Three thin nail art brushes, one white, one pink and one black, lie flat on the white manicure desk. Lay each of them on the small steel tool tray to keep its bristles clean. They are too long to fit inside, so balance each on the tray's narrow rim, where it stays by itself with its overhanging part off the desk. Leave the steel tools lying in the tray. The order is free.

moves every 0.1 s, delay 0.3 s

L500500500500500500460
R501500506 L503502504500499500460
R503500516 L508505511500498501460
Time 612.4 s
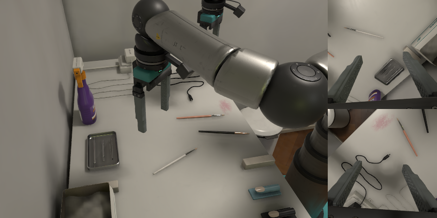C539 R538615456499600500447499415080e597563490 L497611370500600500447500415080e547560325

R506500528 L515509520501496502460
R508500537 L521513529502492503468
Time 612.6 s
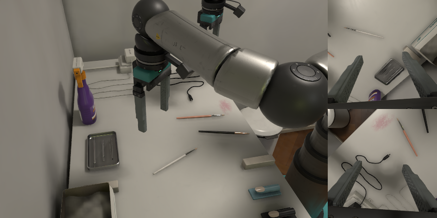C539 R538615456499600500447499415080e597563490 L498611370500600500447500415073e547560325

R507500536 L526516535502489504500
R506500530 L528517538502488504500
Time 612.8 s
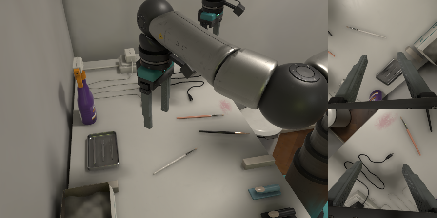C539 R539615460499600500447499415080e599563491 L500613373499600500449500414055e547560325

R504500519 L528518538502487504500
L528519538502487505500
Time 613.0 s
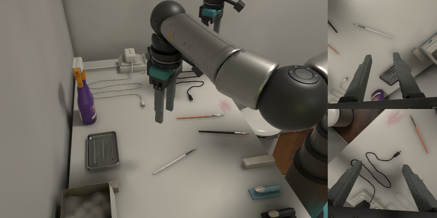C539 R541615469499600500447499415080e602563495 L505616380496600501455500411037e547561325

L528520538502488505500
L527520537502488505500e487509525
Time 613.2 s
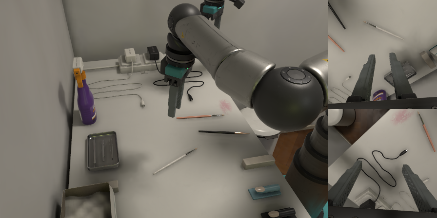C539 R542615475499600500447499415080e605563498 L511620389493600502463499407027e546563326

L527521537502487505500
L527521537502487505500
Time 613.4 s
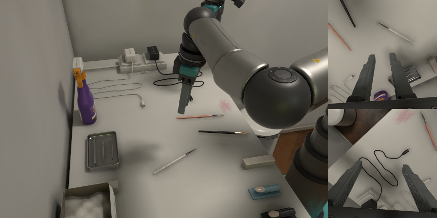C539 R542615475499600500447499415080e606563499 L517624397488599503472499404027e544565329

L527523536501487504500
L526523536500487504500
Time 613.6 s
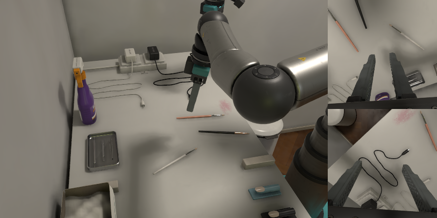C539 R542615475499600500447499415080e606563499 L523628405484599502481499402027e541567335

L525524535500488505500
L525526533501488505500
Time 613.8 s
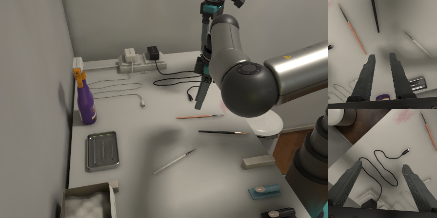C539 R542615475499600500447499415080e606563499 L530633413481598502490500400027e538570342

L521523528501490504500e502518539
L515518520500494502500
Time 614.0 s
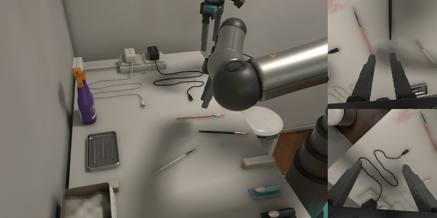C539 R542615475499600500447499415080e606563499 L535639421477597499500499400027e536575352

L508511512
L504505504
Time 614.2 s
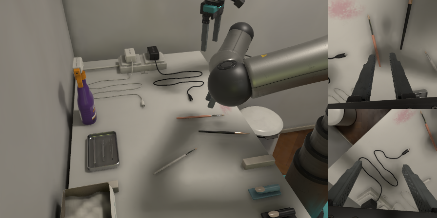C539 R542615475499600500447499415080e606563499 L541644428474597498508500400027e536581363

hold
hold
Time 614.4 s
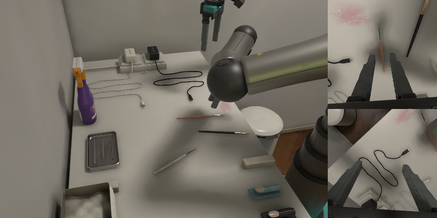C539 R542615475499600500447499415080e606563499 L544648432473596496512500401027e537583370

L498500500
L494504499
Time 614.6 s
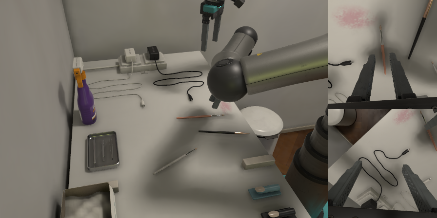C539 R542615475499600500447499415080e606563499 L544648432473596497512500401027e537584371

L489511498
L487520498
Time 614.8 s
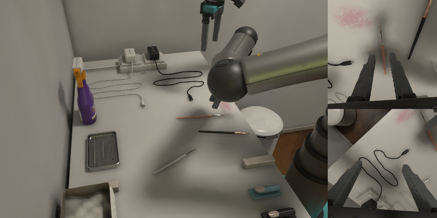C539 R542615475499600500447499415080e606563499 L544648432473596497512500401027e537584371

L488526498
L493524499
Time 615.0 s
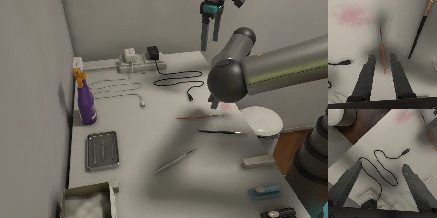C539 R542615475499600500447499415080e606563499 L542650432473596497512500401027e537584371

L497517500
L500509500
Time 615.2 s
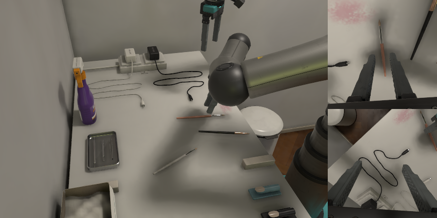C539 R542615475499600500447499415080e606563499 L539655432473596496512500401027e538586369

L500504500
L500502500
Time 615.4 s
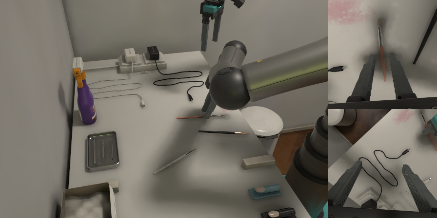C539 R542615475499600500447499415080e606563499 L538660431473596497512500401027e539588369

hold
hold
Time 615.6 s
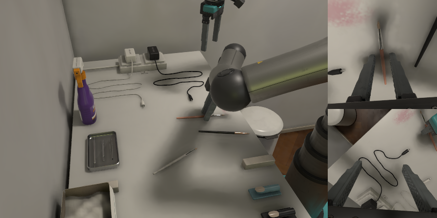C539 R542615475499600500447499415080e606563499 L538661431473596497512500401027e539589369

L500501500500500501473
hold
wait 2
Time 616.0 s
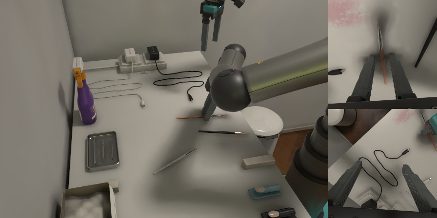C539 R542615475499600500447499415080e606563499 L538661431473596497512500401027e539589369

hold
hold
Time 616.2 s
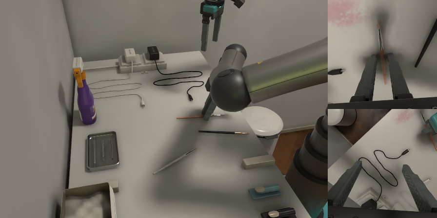C539 R542615475499600500447499415080e606563499 L538661431472596497512500401017e539589369

hold
hold
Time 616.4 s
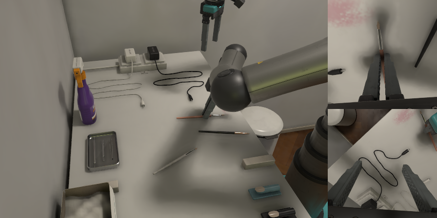C539 R542615475499600500447499415080e606563499 L538661431472596497512500401006e539589369

L499493500
L497484498
L491474494e493483491
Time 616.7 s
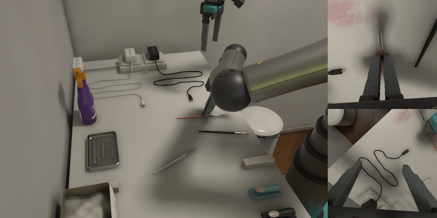C539 R542615475499600500447499415080e606563499 L538661431472596497512500401006e539589369

R500500500 L483469488500499500500
L472475480
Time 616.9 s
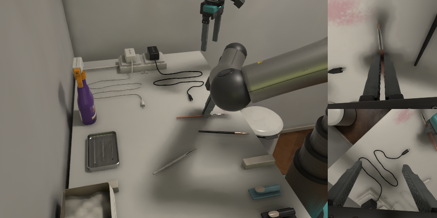C539 R542615475499600500447499415080e606563499 L538659431472596497511500401006e539589369

L464485473500498499500
L460492470
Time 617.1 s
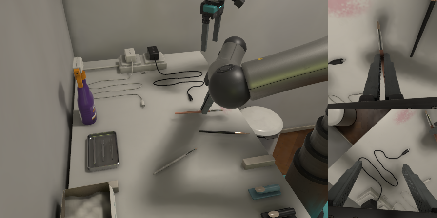C539 R542615475499600500447499415080e606563499 L535653430472596497512500401006e538586367

L459495469500498500500
L459497469
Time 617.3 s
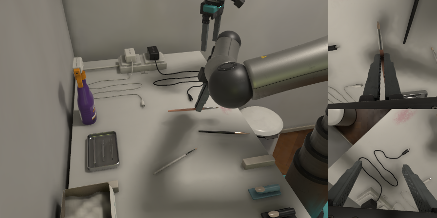C539 R542615475499600500447499415080e606563499 L529648425472596497513500401006e536581362

L459499470500498501500e503489480
L459500470
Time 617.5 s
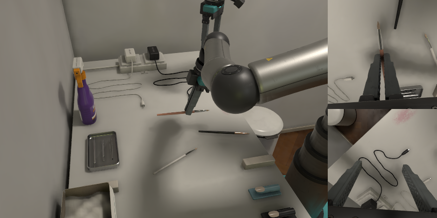C539 R542615475499600500447499415080e606563499 L520647418473596497514500401006e537579355

L459500470500498500500
L459500470500498500500
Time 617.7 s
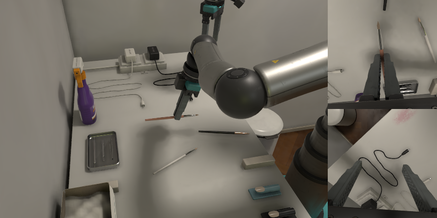C539 R542615475499600500447499415080e606563499 L513646413473596496515500401006e538577349

L458501471500498500500
L457503473500498500500
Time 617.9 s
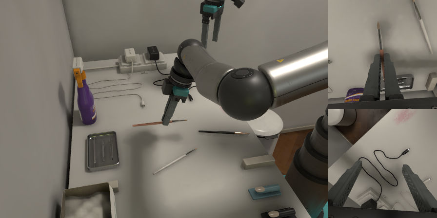C539 R542615475499600500447499415080e606563499 L501646405473596496517500401006e538574345

L457504474
L457505476500499501500
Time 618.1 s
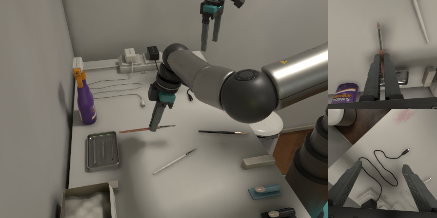C539 R542615475499600500447499415080e606563499 L492646398473596495518500402006e539574343

L458506477500498501500
L466506482
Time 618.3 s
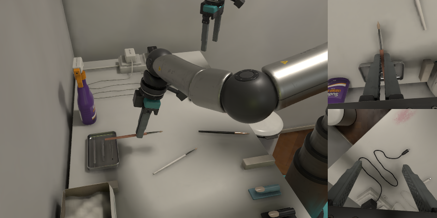C539 R542615475499600500447499415080e606563499 L483647392474596495520500402006e539574343

L476505489
L488503495
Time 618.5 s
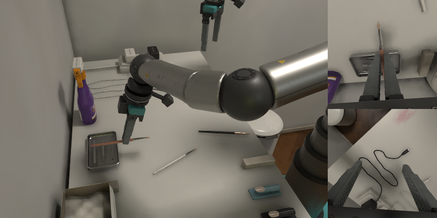C539 R542615475499600500447499415080e606563499 L473648387473596495521500402006e538574345

hold
L500500500
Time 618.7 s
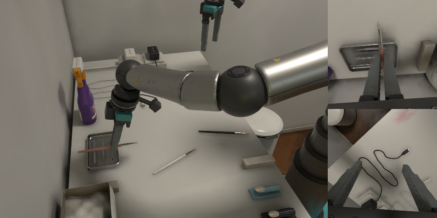C539 R542615475499600500447499415080e606563499 L467650383473596495522501402006e537575349

hold
L500501500
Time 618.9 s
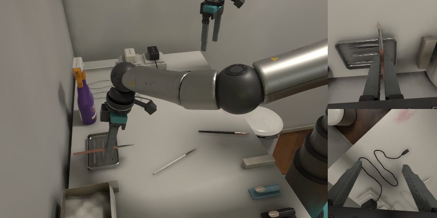C539 R542615475499600500447499415080e606563499 L465650382473596494522500402006e537576351

L498503500
L497505499
L496509499
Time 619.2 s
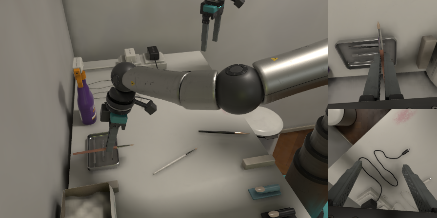C539 R542615475499600500447499415080e606563499 L465650382473596494522500402006e537576351

L497512499
L498512500
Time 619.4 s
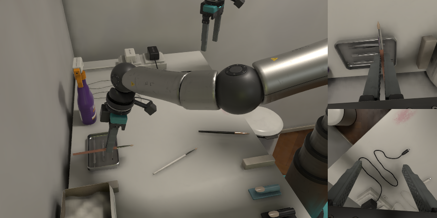C539 R542615475499600500447499415080e606563499 L464651382473596494522500402006e537576352

L499509500
L500506500
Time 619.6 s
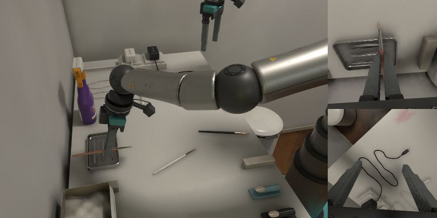C539 R542615475499600500447499415080e606563499 L464652382473596494522500402006e537577353

L500504500
L500502500
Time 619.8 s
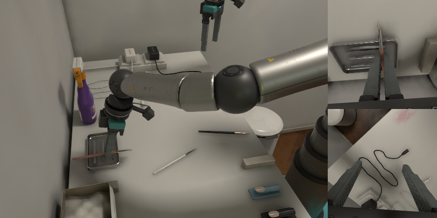C539 R542615475499600500447499415080e606563499 L463655382473596494522500402006e537579355

L500502500500500499515
hold
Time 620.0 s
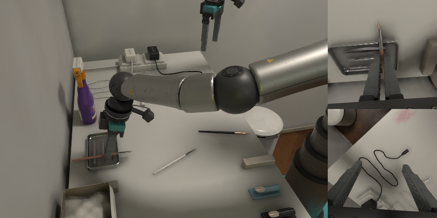C539 R542615475499600500447499415080e606563499 L463657382473596494522500402006e537579355

L500501500500500500500
hold
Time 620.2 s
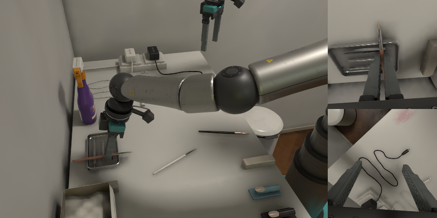C539 R542615475499600500447499415080e606563499 L463657382473596494522500402006e537580356

hold
hold
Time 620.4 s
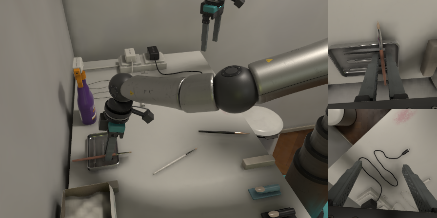C539 R542615475499600500447499415080e606563499 L463657382473596494522500402018e537580356

L501492500e499492495
L503483500
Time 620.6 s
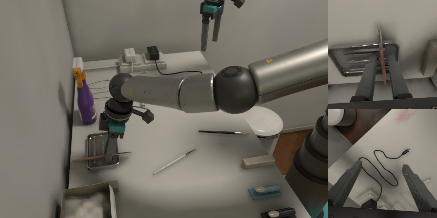C539 R542615475499600500447499415080e606563499 L463657382473596494522500402021e537580356

L513476501499497501500
L527475502499493502500
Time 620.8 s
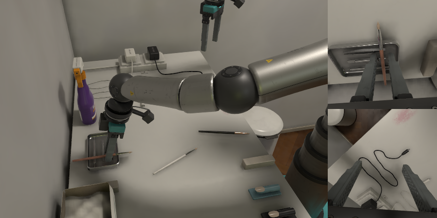C539 R542615475499600500447499415080e606563499 L463657382473596494522500402021e537580356

L539481503499491503500
L548491504499489503506
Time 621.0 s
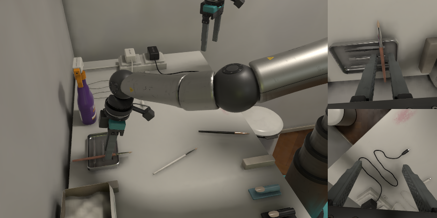C539 R542615475499600500447499415080e606563499 L464654382473596494522500402021e537577354

L551497505499488503500
L552499505498487503500
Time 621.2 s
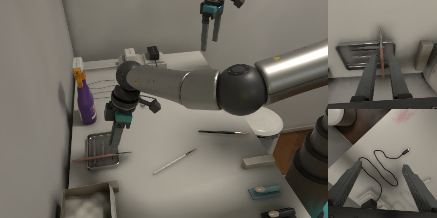C539 R542615475499600500447499415080e606563499 L469648382471596492526500404021e538574347

L552501506498488503500
L552504506498488503500
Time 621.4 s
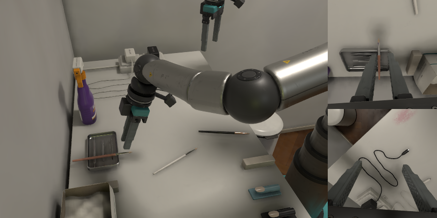C539 R542615475499600500447499415080e606563499 L479646383470595489534500406021e540573340

L551507505498488502500e500504502
L548509505498488502500
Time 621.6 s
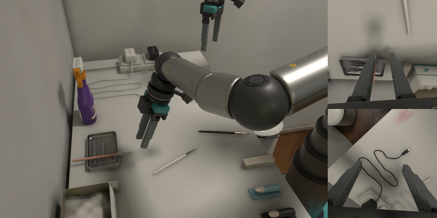C539 R542615475499600500447499415080e606563499 L490645384468594485543500410027e542572336

L537509505499492502500
L526509503499496501500
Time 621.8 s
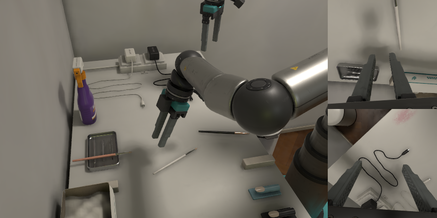C539 R542615475499600500447499415080e606563499 L502646386467593481550500414027e542574335

L514505501500498500500
hold
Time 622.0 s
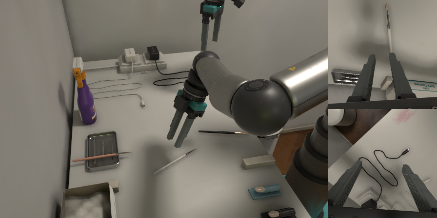C539 R542615475499600500447499415080e606563499 L512648387467592477558500418027e542575336

hold
hold
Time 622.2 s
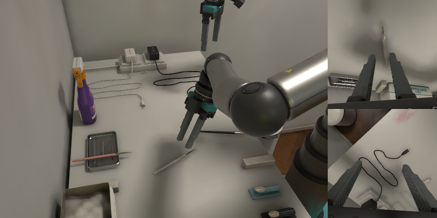C539 R542615475499600500447499415080e606563499 L518650387467591475560500420027e542577337

L496504497
L492509493
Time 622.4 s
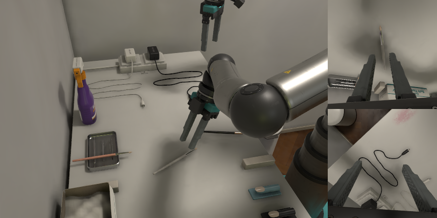C539 R542615475499600500447499415080e606563499 L520650388467591475561501421027e542577337

L490518491
L490523492
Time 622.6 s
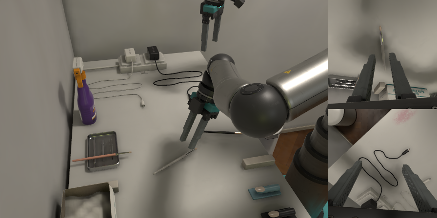C539 R542615475499600500447499415080e606563499 L520650388467591475561500421027e542577337

L494520496
L499514499
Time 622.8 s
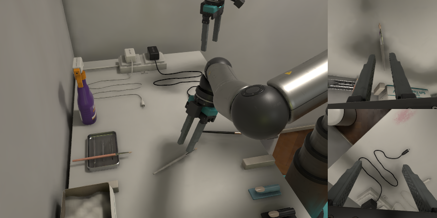C539 R542615475499600500447499415080e606563499 L517653386467591475561500421027e543577336

L500508500
L500504500
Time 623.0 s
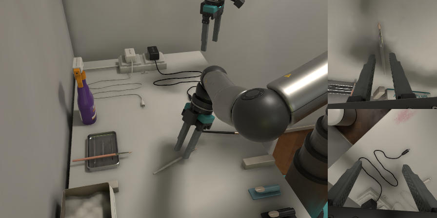C539 R542615475499600500447499415080e606563499 L515658384468591475561500421027e543579336

hold
L500502500500500499473
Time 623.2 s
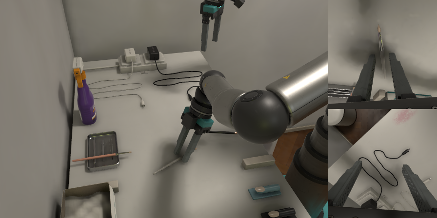C539 R542615475499600500447499415080e606563499 L515661384467591475561500421027e543580337

hold
L500502499500500500500
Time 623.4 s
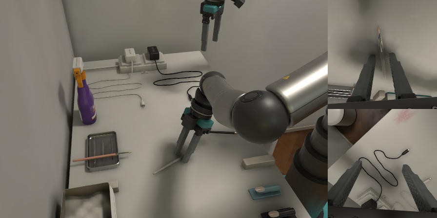C539 R542615475499600500447499415080e606563499 L515661384467591475561500421027e543580337

hold
hold
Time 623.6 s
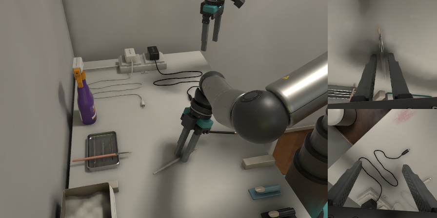C539 R542615475499600500447499415080e606563499 L515661384468591475561500421021e543580337

L500502499
hold
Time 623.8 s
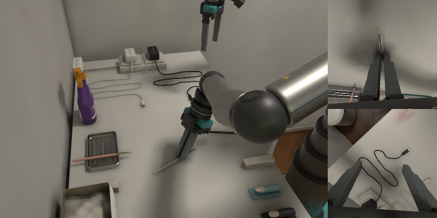C539 R542615475499600500447499415080e606563499 L515661384468591476561500421006e543580337

hold
L500494499
L498484500
L491471503500503500500
L483465506500506500500
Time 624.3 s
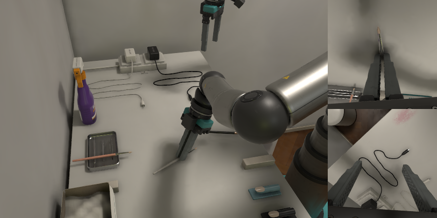C539 R542615475499600500447499415080e606563499 L516661384468591475561500421006e543580337

L469472512500509500500e493486506
L457484518500512500500
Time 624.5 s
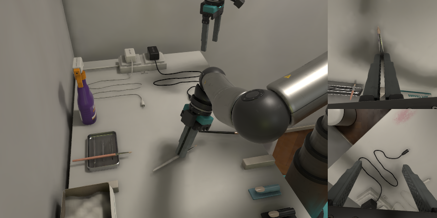C539 R542615475499600500447499415080e606563499 L515656384468591476560500420006e543579336

L452493522500513500500
L451497521500513500500
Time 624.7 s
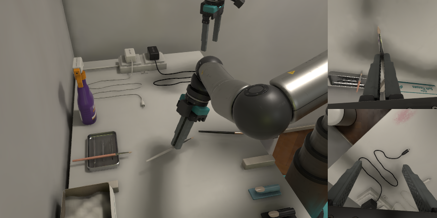C539 R542615475499600500447499415080e606563499 L510649386466591478556500417006e543576335

L450500519500513501500
L449502518500512501500
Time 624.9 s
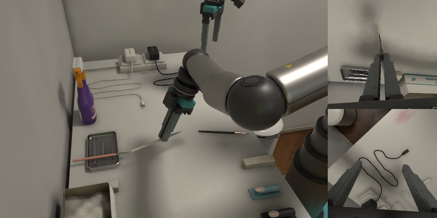C539 R542615475499600500447499415080e606563499 L500646390465592481548500412006e541574338

L450506514500512501500
L452508510501512501500e494502528
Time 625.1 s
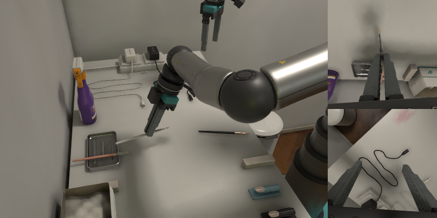C539 R542615475499600500447499415080e606563499 L489646395463592484539499408006e539574343

L461508505501508500500
L472506501
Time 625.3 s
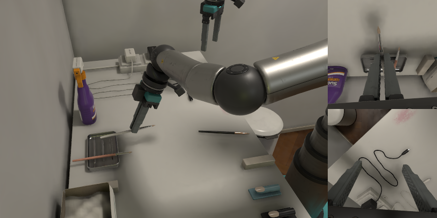C539 R542615475499600500447499415080e606563499 L478646398462592487531499405006e537575349

L486505500
hold
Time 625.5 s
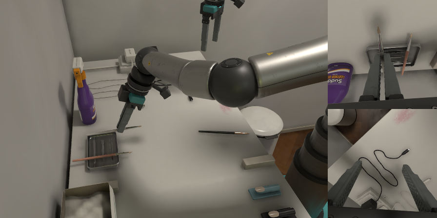C539 R542615475499600500447499415080e606563499 L468648400461592491523500403006e536576356

hold
hold
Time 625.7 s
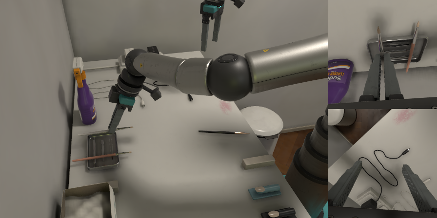C539 R542615475499600500447499415080e606563499 L464649400461592491522500402006e535576361

L498503499
L495505499
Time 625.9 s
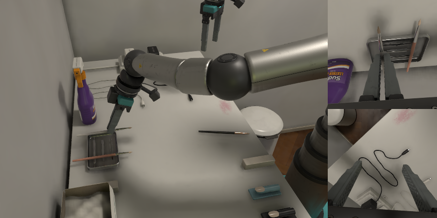C539 R542615475499600500447499415080e606563499 L462650400461592491522500402006e535577362

L493509500
L493512499
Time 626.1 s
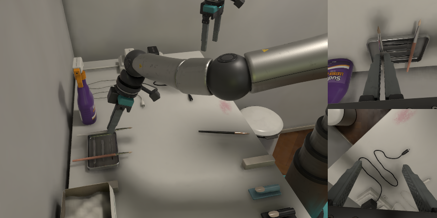C539 R542615475499600500447499415080e606563499 L462650400461591491522500402006e535577362

L495512499
L498510499
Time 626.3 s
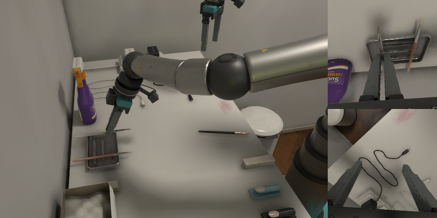C539 R542615475499600500447499415080e606563499 L461651400461592491522500402006e535577364

L499507500
L499504500
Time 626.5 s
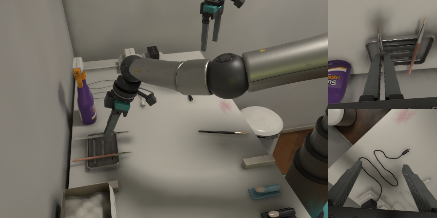C539 R542615475499600500447499415080e606563499 L460654400461592491522500402006e535579366

L500503500
L500502500500500500515
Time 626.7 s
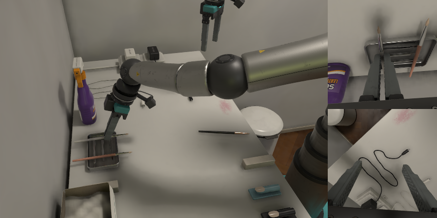C539 R542615475499600500447499415080e606563499 L459656399461592491522500402006e536580368

hold
hold
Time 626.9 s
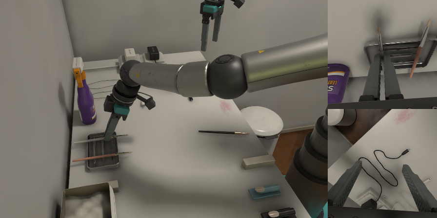C539 R542615475499600500447499415080e606563499 L459657399461591491522500402006e536581369

hold
hold
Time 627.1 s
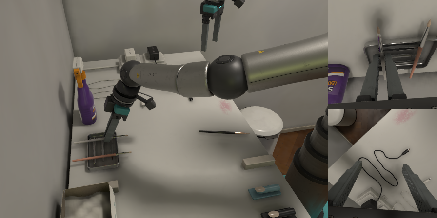C539 R542615475499600500447499415080e606563499 L459657399460591491522500402016e536581369

hold
L502491500
L506482501
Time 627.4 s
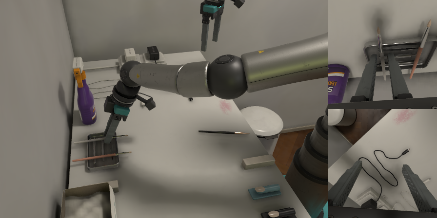C539 R542615475499600500447499415080e606563499 L459657399461591491522500402021e536581369

L517478502500501500500
L531478503500502500500
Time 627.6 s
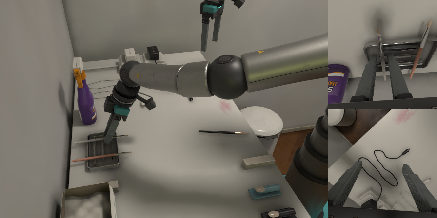C539 R542615475499600500447499415080e606563499 L459657399461592491522500402021e536581369

L543483503500503499500
L551491505500504499506e505490467
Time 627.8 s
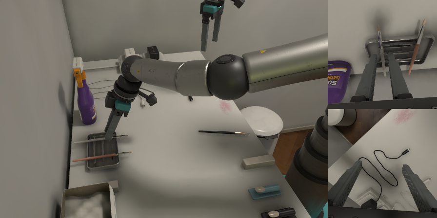C539 R542615475499600500447499415080e606563499 L461652400461591491522500402021e536579366

L555497506500505498500
L556498506500505498500
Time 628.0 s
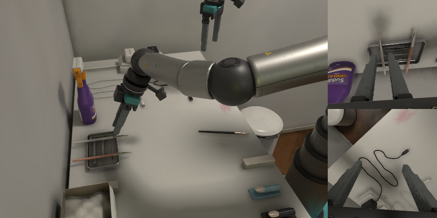C539 R542615475499600500447499415080e606563499 L467649401460591492520500402021e536576358

L556500506500504498500
L556500506500504498500
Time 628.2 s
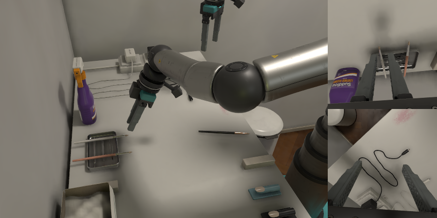C539 R542615475499600500447499415080e606563499 L481646402460592494516500401021e537574350

L556501506499504498500
L556502506499505498500
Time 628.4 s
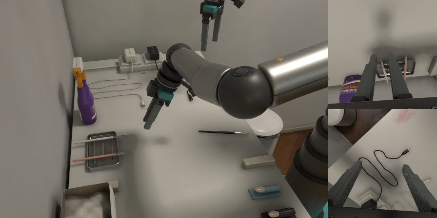C539 R542615475499600500447499415080e606563499 L493645403461592495512500401021e538574345

L555502507500505498500e501504500
L555502507500504499500e499505505
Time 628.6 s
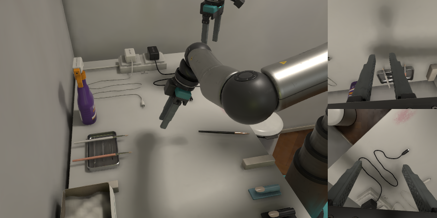C539 R542615475499600500447499415080e606563499 L505645405462593497509500400027e539574342

L555503507500504499500e498508510
L556505507500505498500
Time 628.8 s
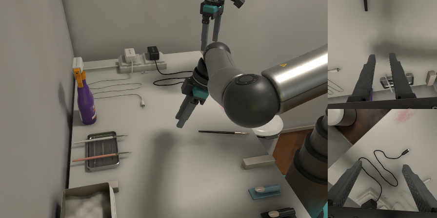C539 R542615475499600500447499415080e606563499 L514646406463593497507500400027e540575341

L555507506500505498500
L553508506500504499500
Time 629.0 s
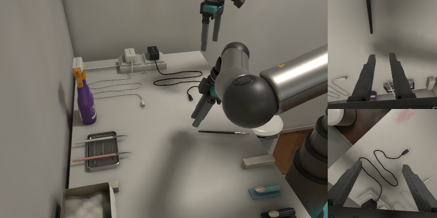C539 R542615475499600500447499415080e606563499 L529646408463593499503500400027e540576342

L544507506500503499500
L532506504
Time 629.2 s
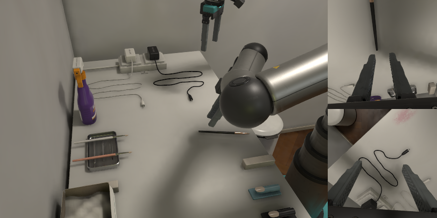C539 R542615475499600500447499415080e606563499 L542647409464593501499500400027e539579345

L518504502500501499500
L507502501
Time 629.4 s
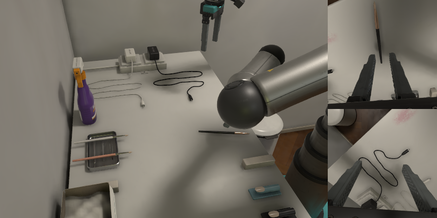C539 R542615475499600500447499415080e606563499 L553649410465594502496500400027e540584350

hold
hold
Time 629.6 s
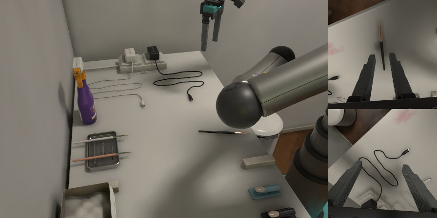C539 R542615475499600500447499415080e606563499 L559650411466594502495500400027e540588355

L495505500
L490510500
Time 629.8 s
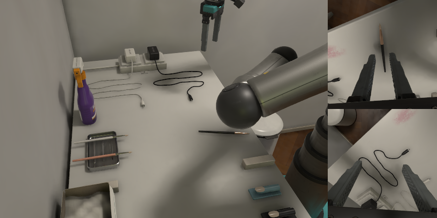C539 R542615475499600500447499415080e606563499 L560650411466594502495500400027e540589356

L489518500
L491523500e502503497
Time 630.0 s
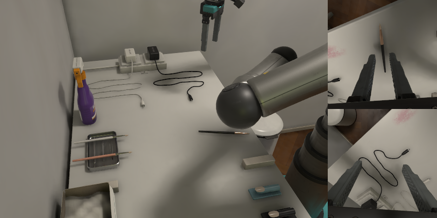C539 R542615475499600500447499415080e606563499 L560650411466594502494500400027e540589356

L495520500e501502500
L498513501e502503501
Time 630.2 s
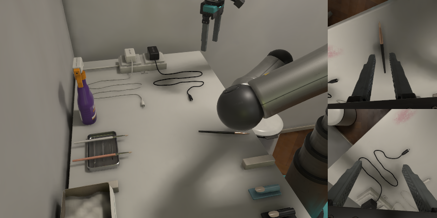C539 R542615475499600500447499415080e606563499 L557653411466594502495500400027e541589354

L500508500
L500504500
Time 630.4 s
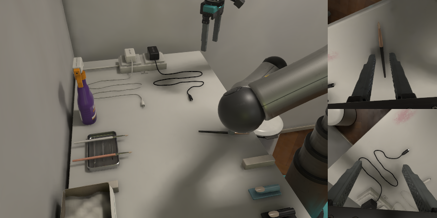C539 R542615475499600500447499415080e606563499 L555659411466594502495500400027e541590353

L500503500500500500473
hold
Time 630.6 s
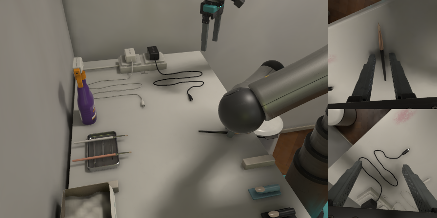C539 R542615475499600500447499415080e606563499 L555661411466594502495500400027e541590354

hold
hold
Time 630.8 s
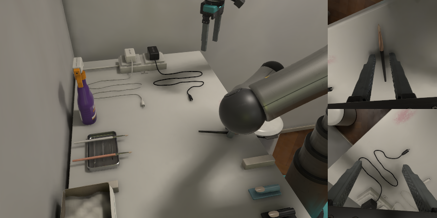C539 R542615475499600500447499415080e606563499 L555661411466594502495500400027e542590353

hold
hold
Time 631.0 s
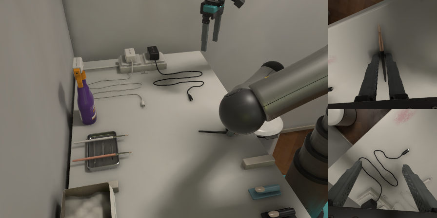C539 R542615475499600500447499415080e606563499 L555661411466594502495500400010e542591354

hold
hold
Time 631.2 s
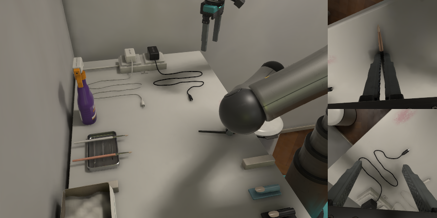C539 R542615475499600500447499415080e606563499 L555661411466594502495500400006e542591354

L499494500
L496485499
L487473497500499500500
L477467494500498500500
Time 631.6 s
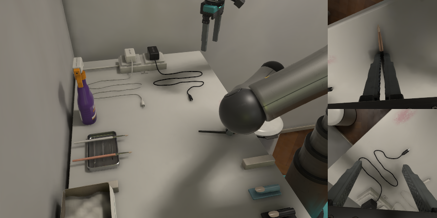C539 R542615475499600500447499415080e606563499 L555661411466594502495500400006e542591354

L464474492499496500500
L453485490499495500500
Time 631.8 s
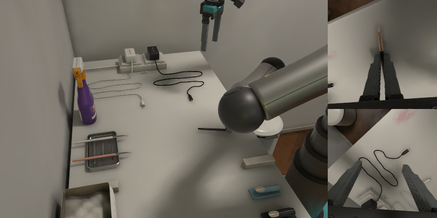C539 R542615475499600500447499415080e606563499 L554657411466594502495500400006e541589353

L448492489500495500500
L448495489501496500500e502482483
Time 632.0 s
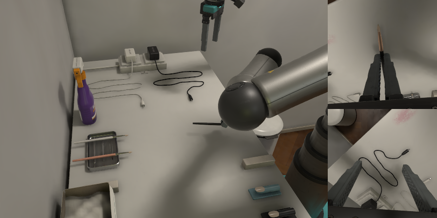C539 R542615475499600500447499415080e606563499 L548649410466594501497500400006e540584349

L448497489500496500500
L448498488500495501500
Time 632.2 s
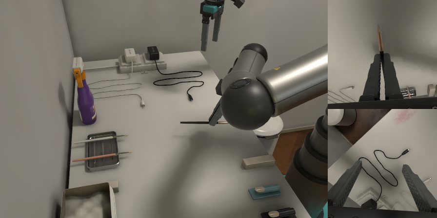C539 R542615475499600500447499415080e606563499 L537647407466594499501499400006e540580345

L448499488500495501500
R500500500 L448500488500495500500
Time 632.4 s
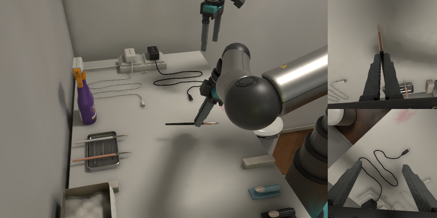C539 R542615475499600500447499415080e606563499 L525646405466594499504500400006e540576341

L448501489500495500500
L448501490500495501500
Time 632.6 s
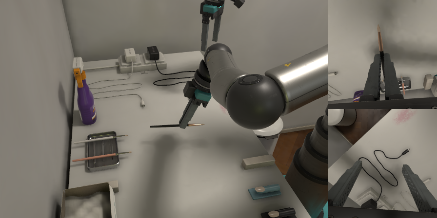C539 R542615475499600500447499415080e606563499 L514646402466594497508500400006e541574339

L448502489500496501500
L448504489501496500500
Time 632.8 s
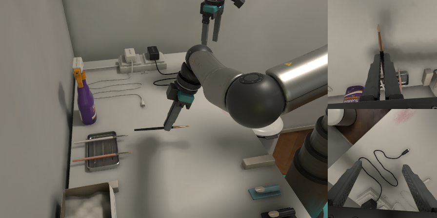C539 R542615475499600500447499415080e606563499 L502646400467594496512500401006e540573339

L448505488501495500500
L451506489500495501500
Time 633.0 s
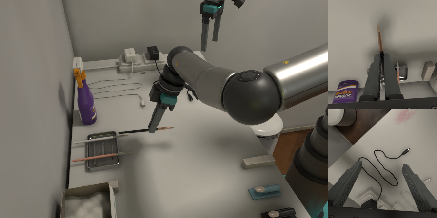C539 R542615475499600500447499415080e606563499 L491646397466594494515499401006e540573341

L461506492e493503527
L472506494e495501522
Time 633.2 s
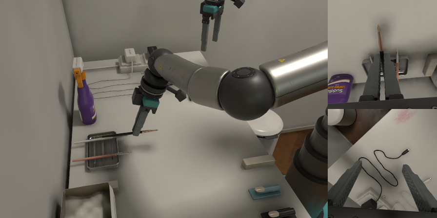C539 R542615475499600500447499415080e606563499 L479647395467594494518500402006e538574344

L485503496
hold
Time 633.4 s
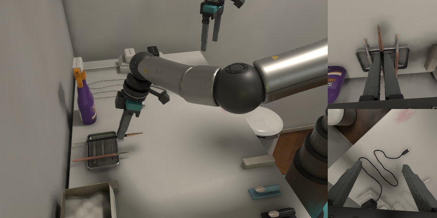C539 R542615475499600500447499415080e606563499 L469649393467594493522500402006e537575350

hold
hold
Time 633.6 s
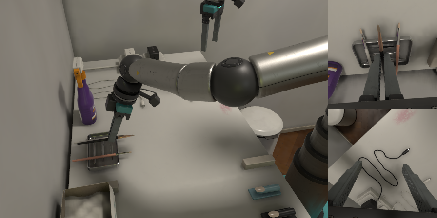C539 R542615475499600500447499415080e606563499 L464650391467594493522500402006e536575355

L498503500
L496506499
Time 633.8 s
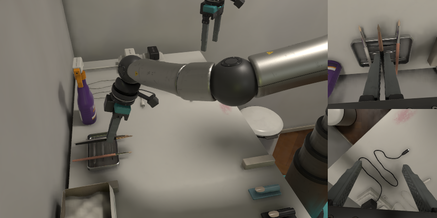C539 R542615475499600500447499415080e606563499 L464650391466594493522500402006e536575356

L495510499
L495512499
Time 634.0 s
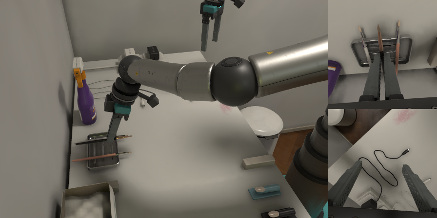C539 R542615475499600500447499415080e606563499 L464650391466594493522500402006e536575356

L496511500
L498509500
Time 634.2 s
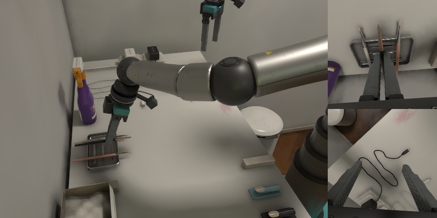C539 R542615475499600500447499415080e606563499 L463651391466594493522500402006e536576357

L500507500
L500505500
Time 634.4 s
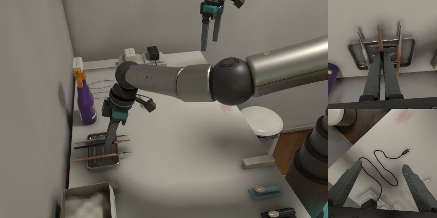C539 R542615475499600500447499415080e606563499 L461654391466594493522500402006e536577359

hold
L500501500500500500515
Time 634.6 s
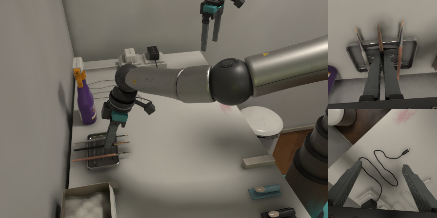C539 R542615475499600500447499415080e606563499 L461656391466594493522500402006e536579361

hold
L500501500
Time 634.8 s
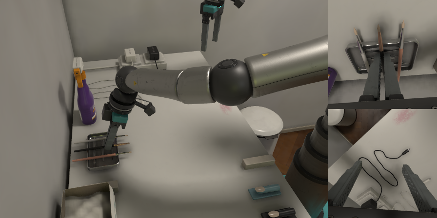C539 R542615475499600500447499415080e606563499 L461657391466594493522500402006e536579361

hold
hold
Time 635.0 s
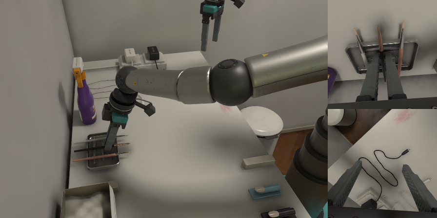C539 R542615475499600500447499415080e606563499 L461657391466594493522500402016e536579361

hold
L501493500
L503484500
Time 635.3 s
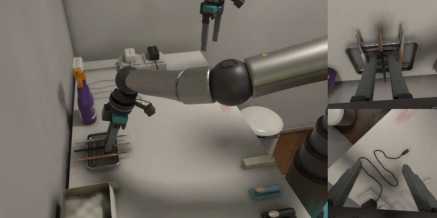C539 R542615475499600500447499415080e606563499 L461657391466594493522500402021e536579361

L508473501
L516466504
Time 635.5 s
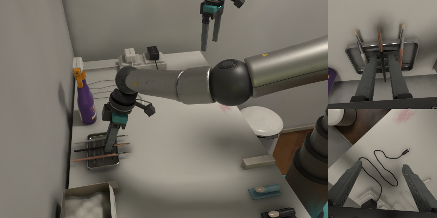C539 R542615475499600500447499415080e606563499 L461657391466594493522500402021e536579361

L524463505
L529466505
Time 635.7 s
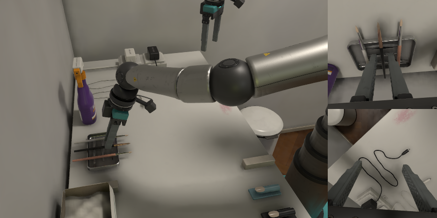C539 R542615475499600500447499415080e606563499 L462653391466594492522500402021e536578359

L526475505
L519485504
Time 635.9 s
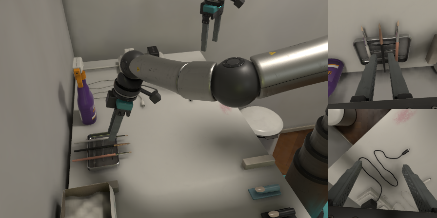C539 R542615475499600500447499415080e606563499 L466645392466594493522500402021e536574354

L510493503
hold
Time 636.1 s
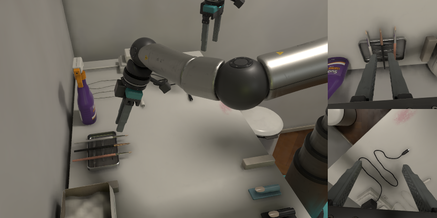C539 R542615475499600500447499415080e606563499 L473638393466594493522500402021e537571348

L501500500
hold
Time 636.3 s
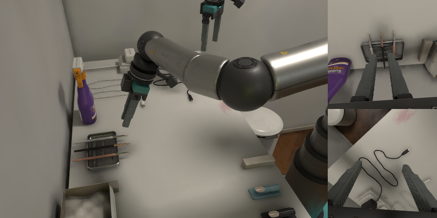C539 R542615475499600500447499415080e606563499 L476635394466594493522500402021e537570345

hold
hold
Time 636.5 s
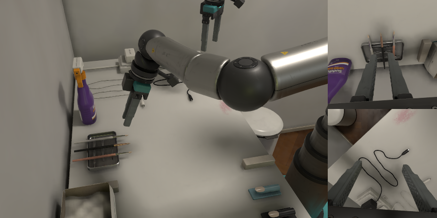C539 R542615475499600500447499415080e606563499 L477635394466594493522500402021e537569345

hold
hold
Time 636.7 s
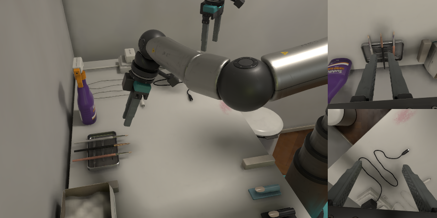C539 R542615475499600500447499415080e606563499 L477635394466594493522500402021e537569345

hold
hold
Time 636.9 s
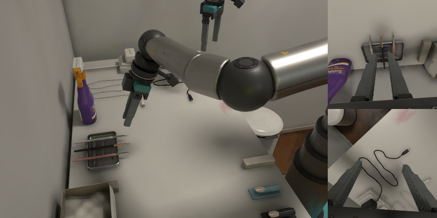C539 R542615475499600500447499415080e606563499 L477635394466594493522500402021e537569345

hold
hold
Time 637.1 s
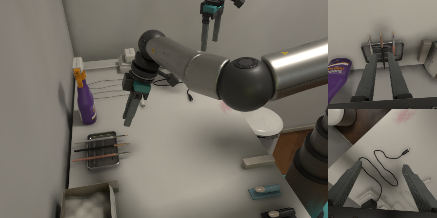C539 R542615475499600500447499415080e606563499 L477635394467594493522500402021e537569345

done
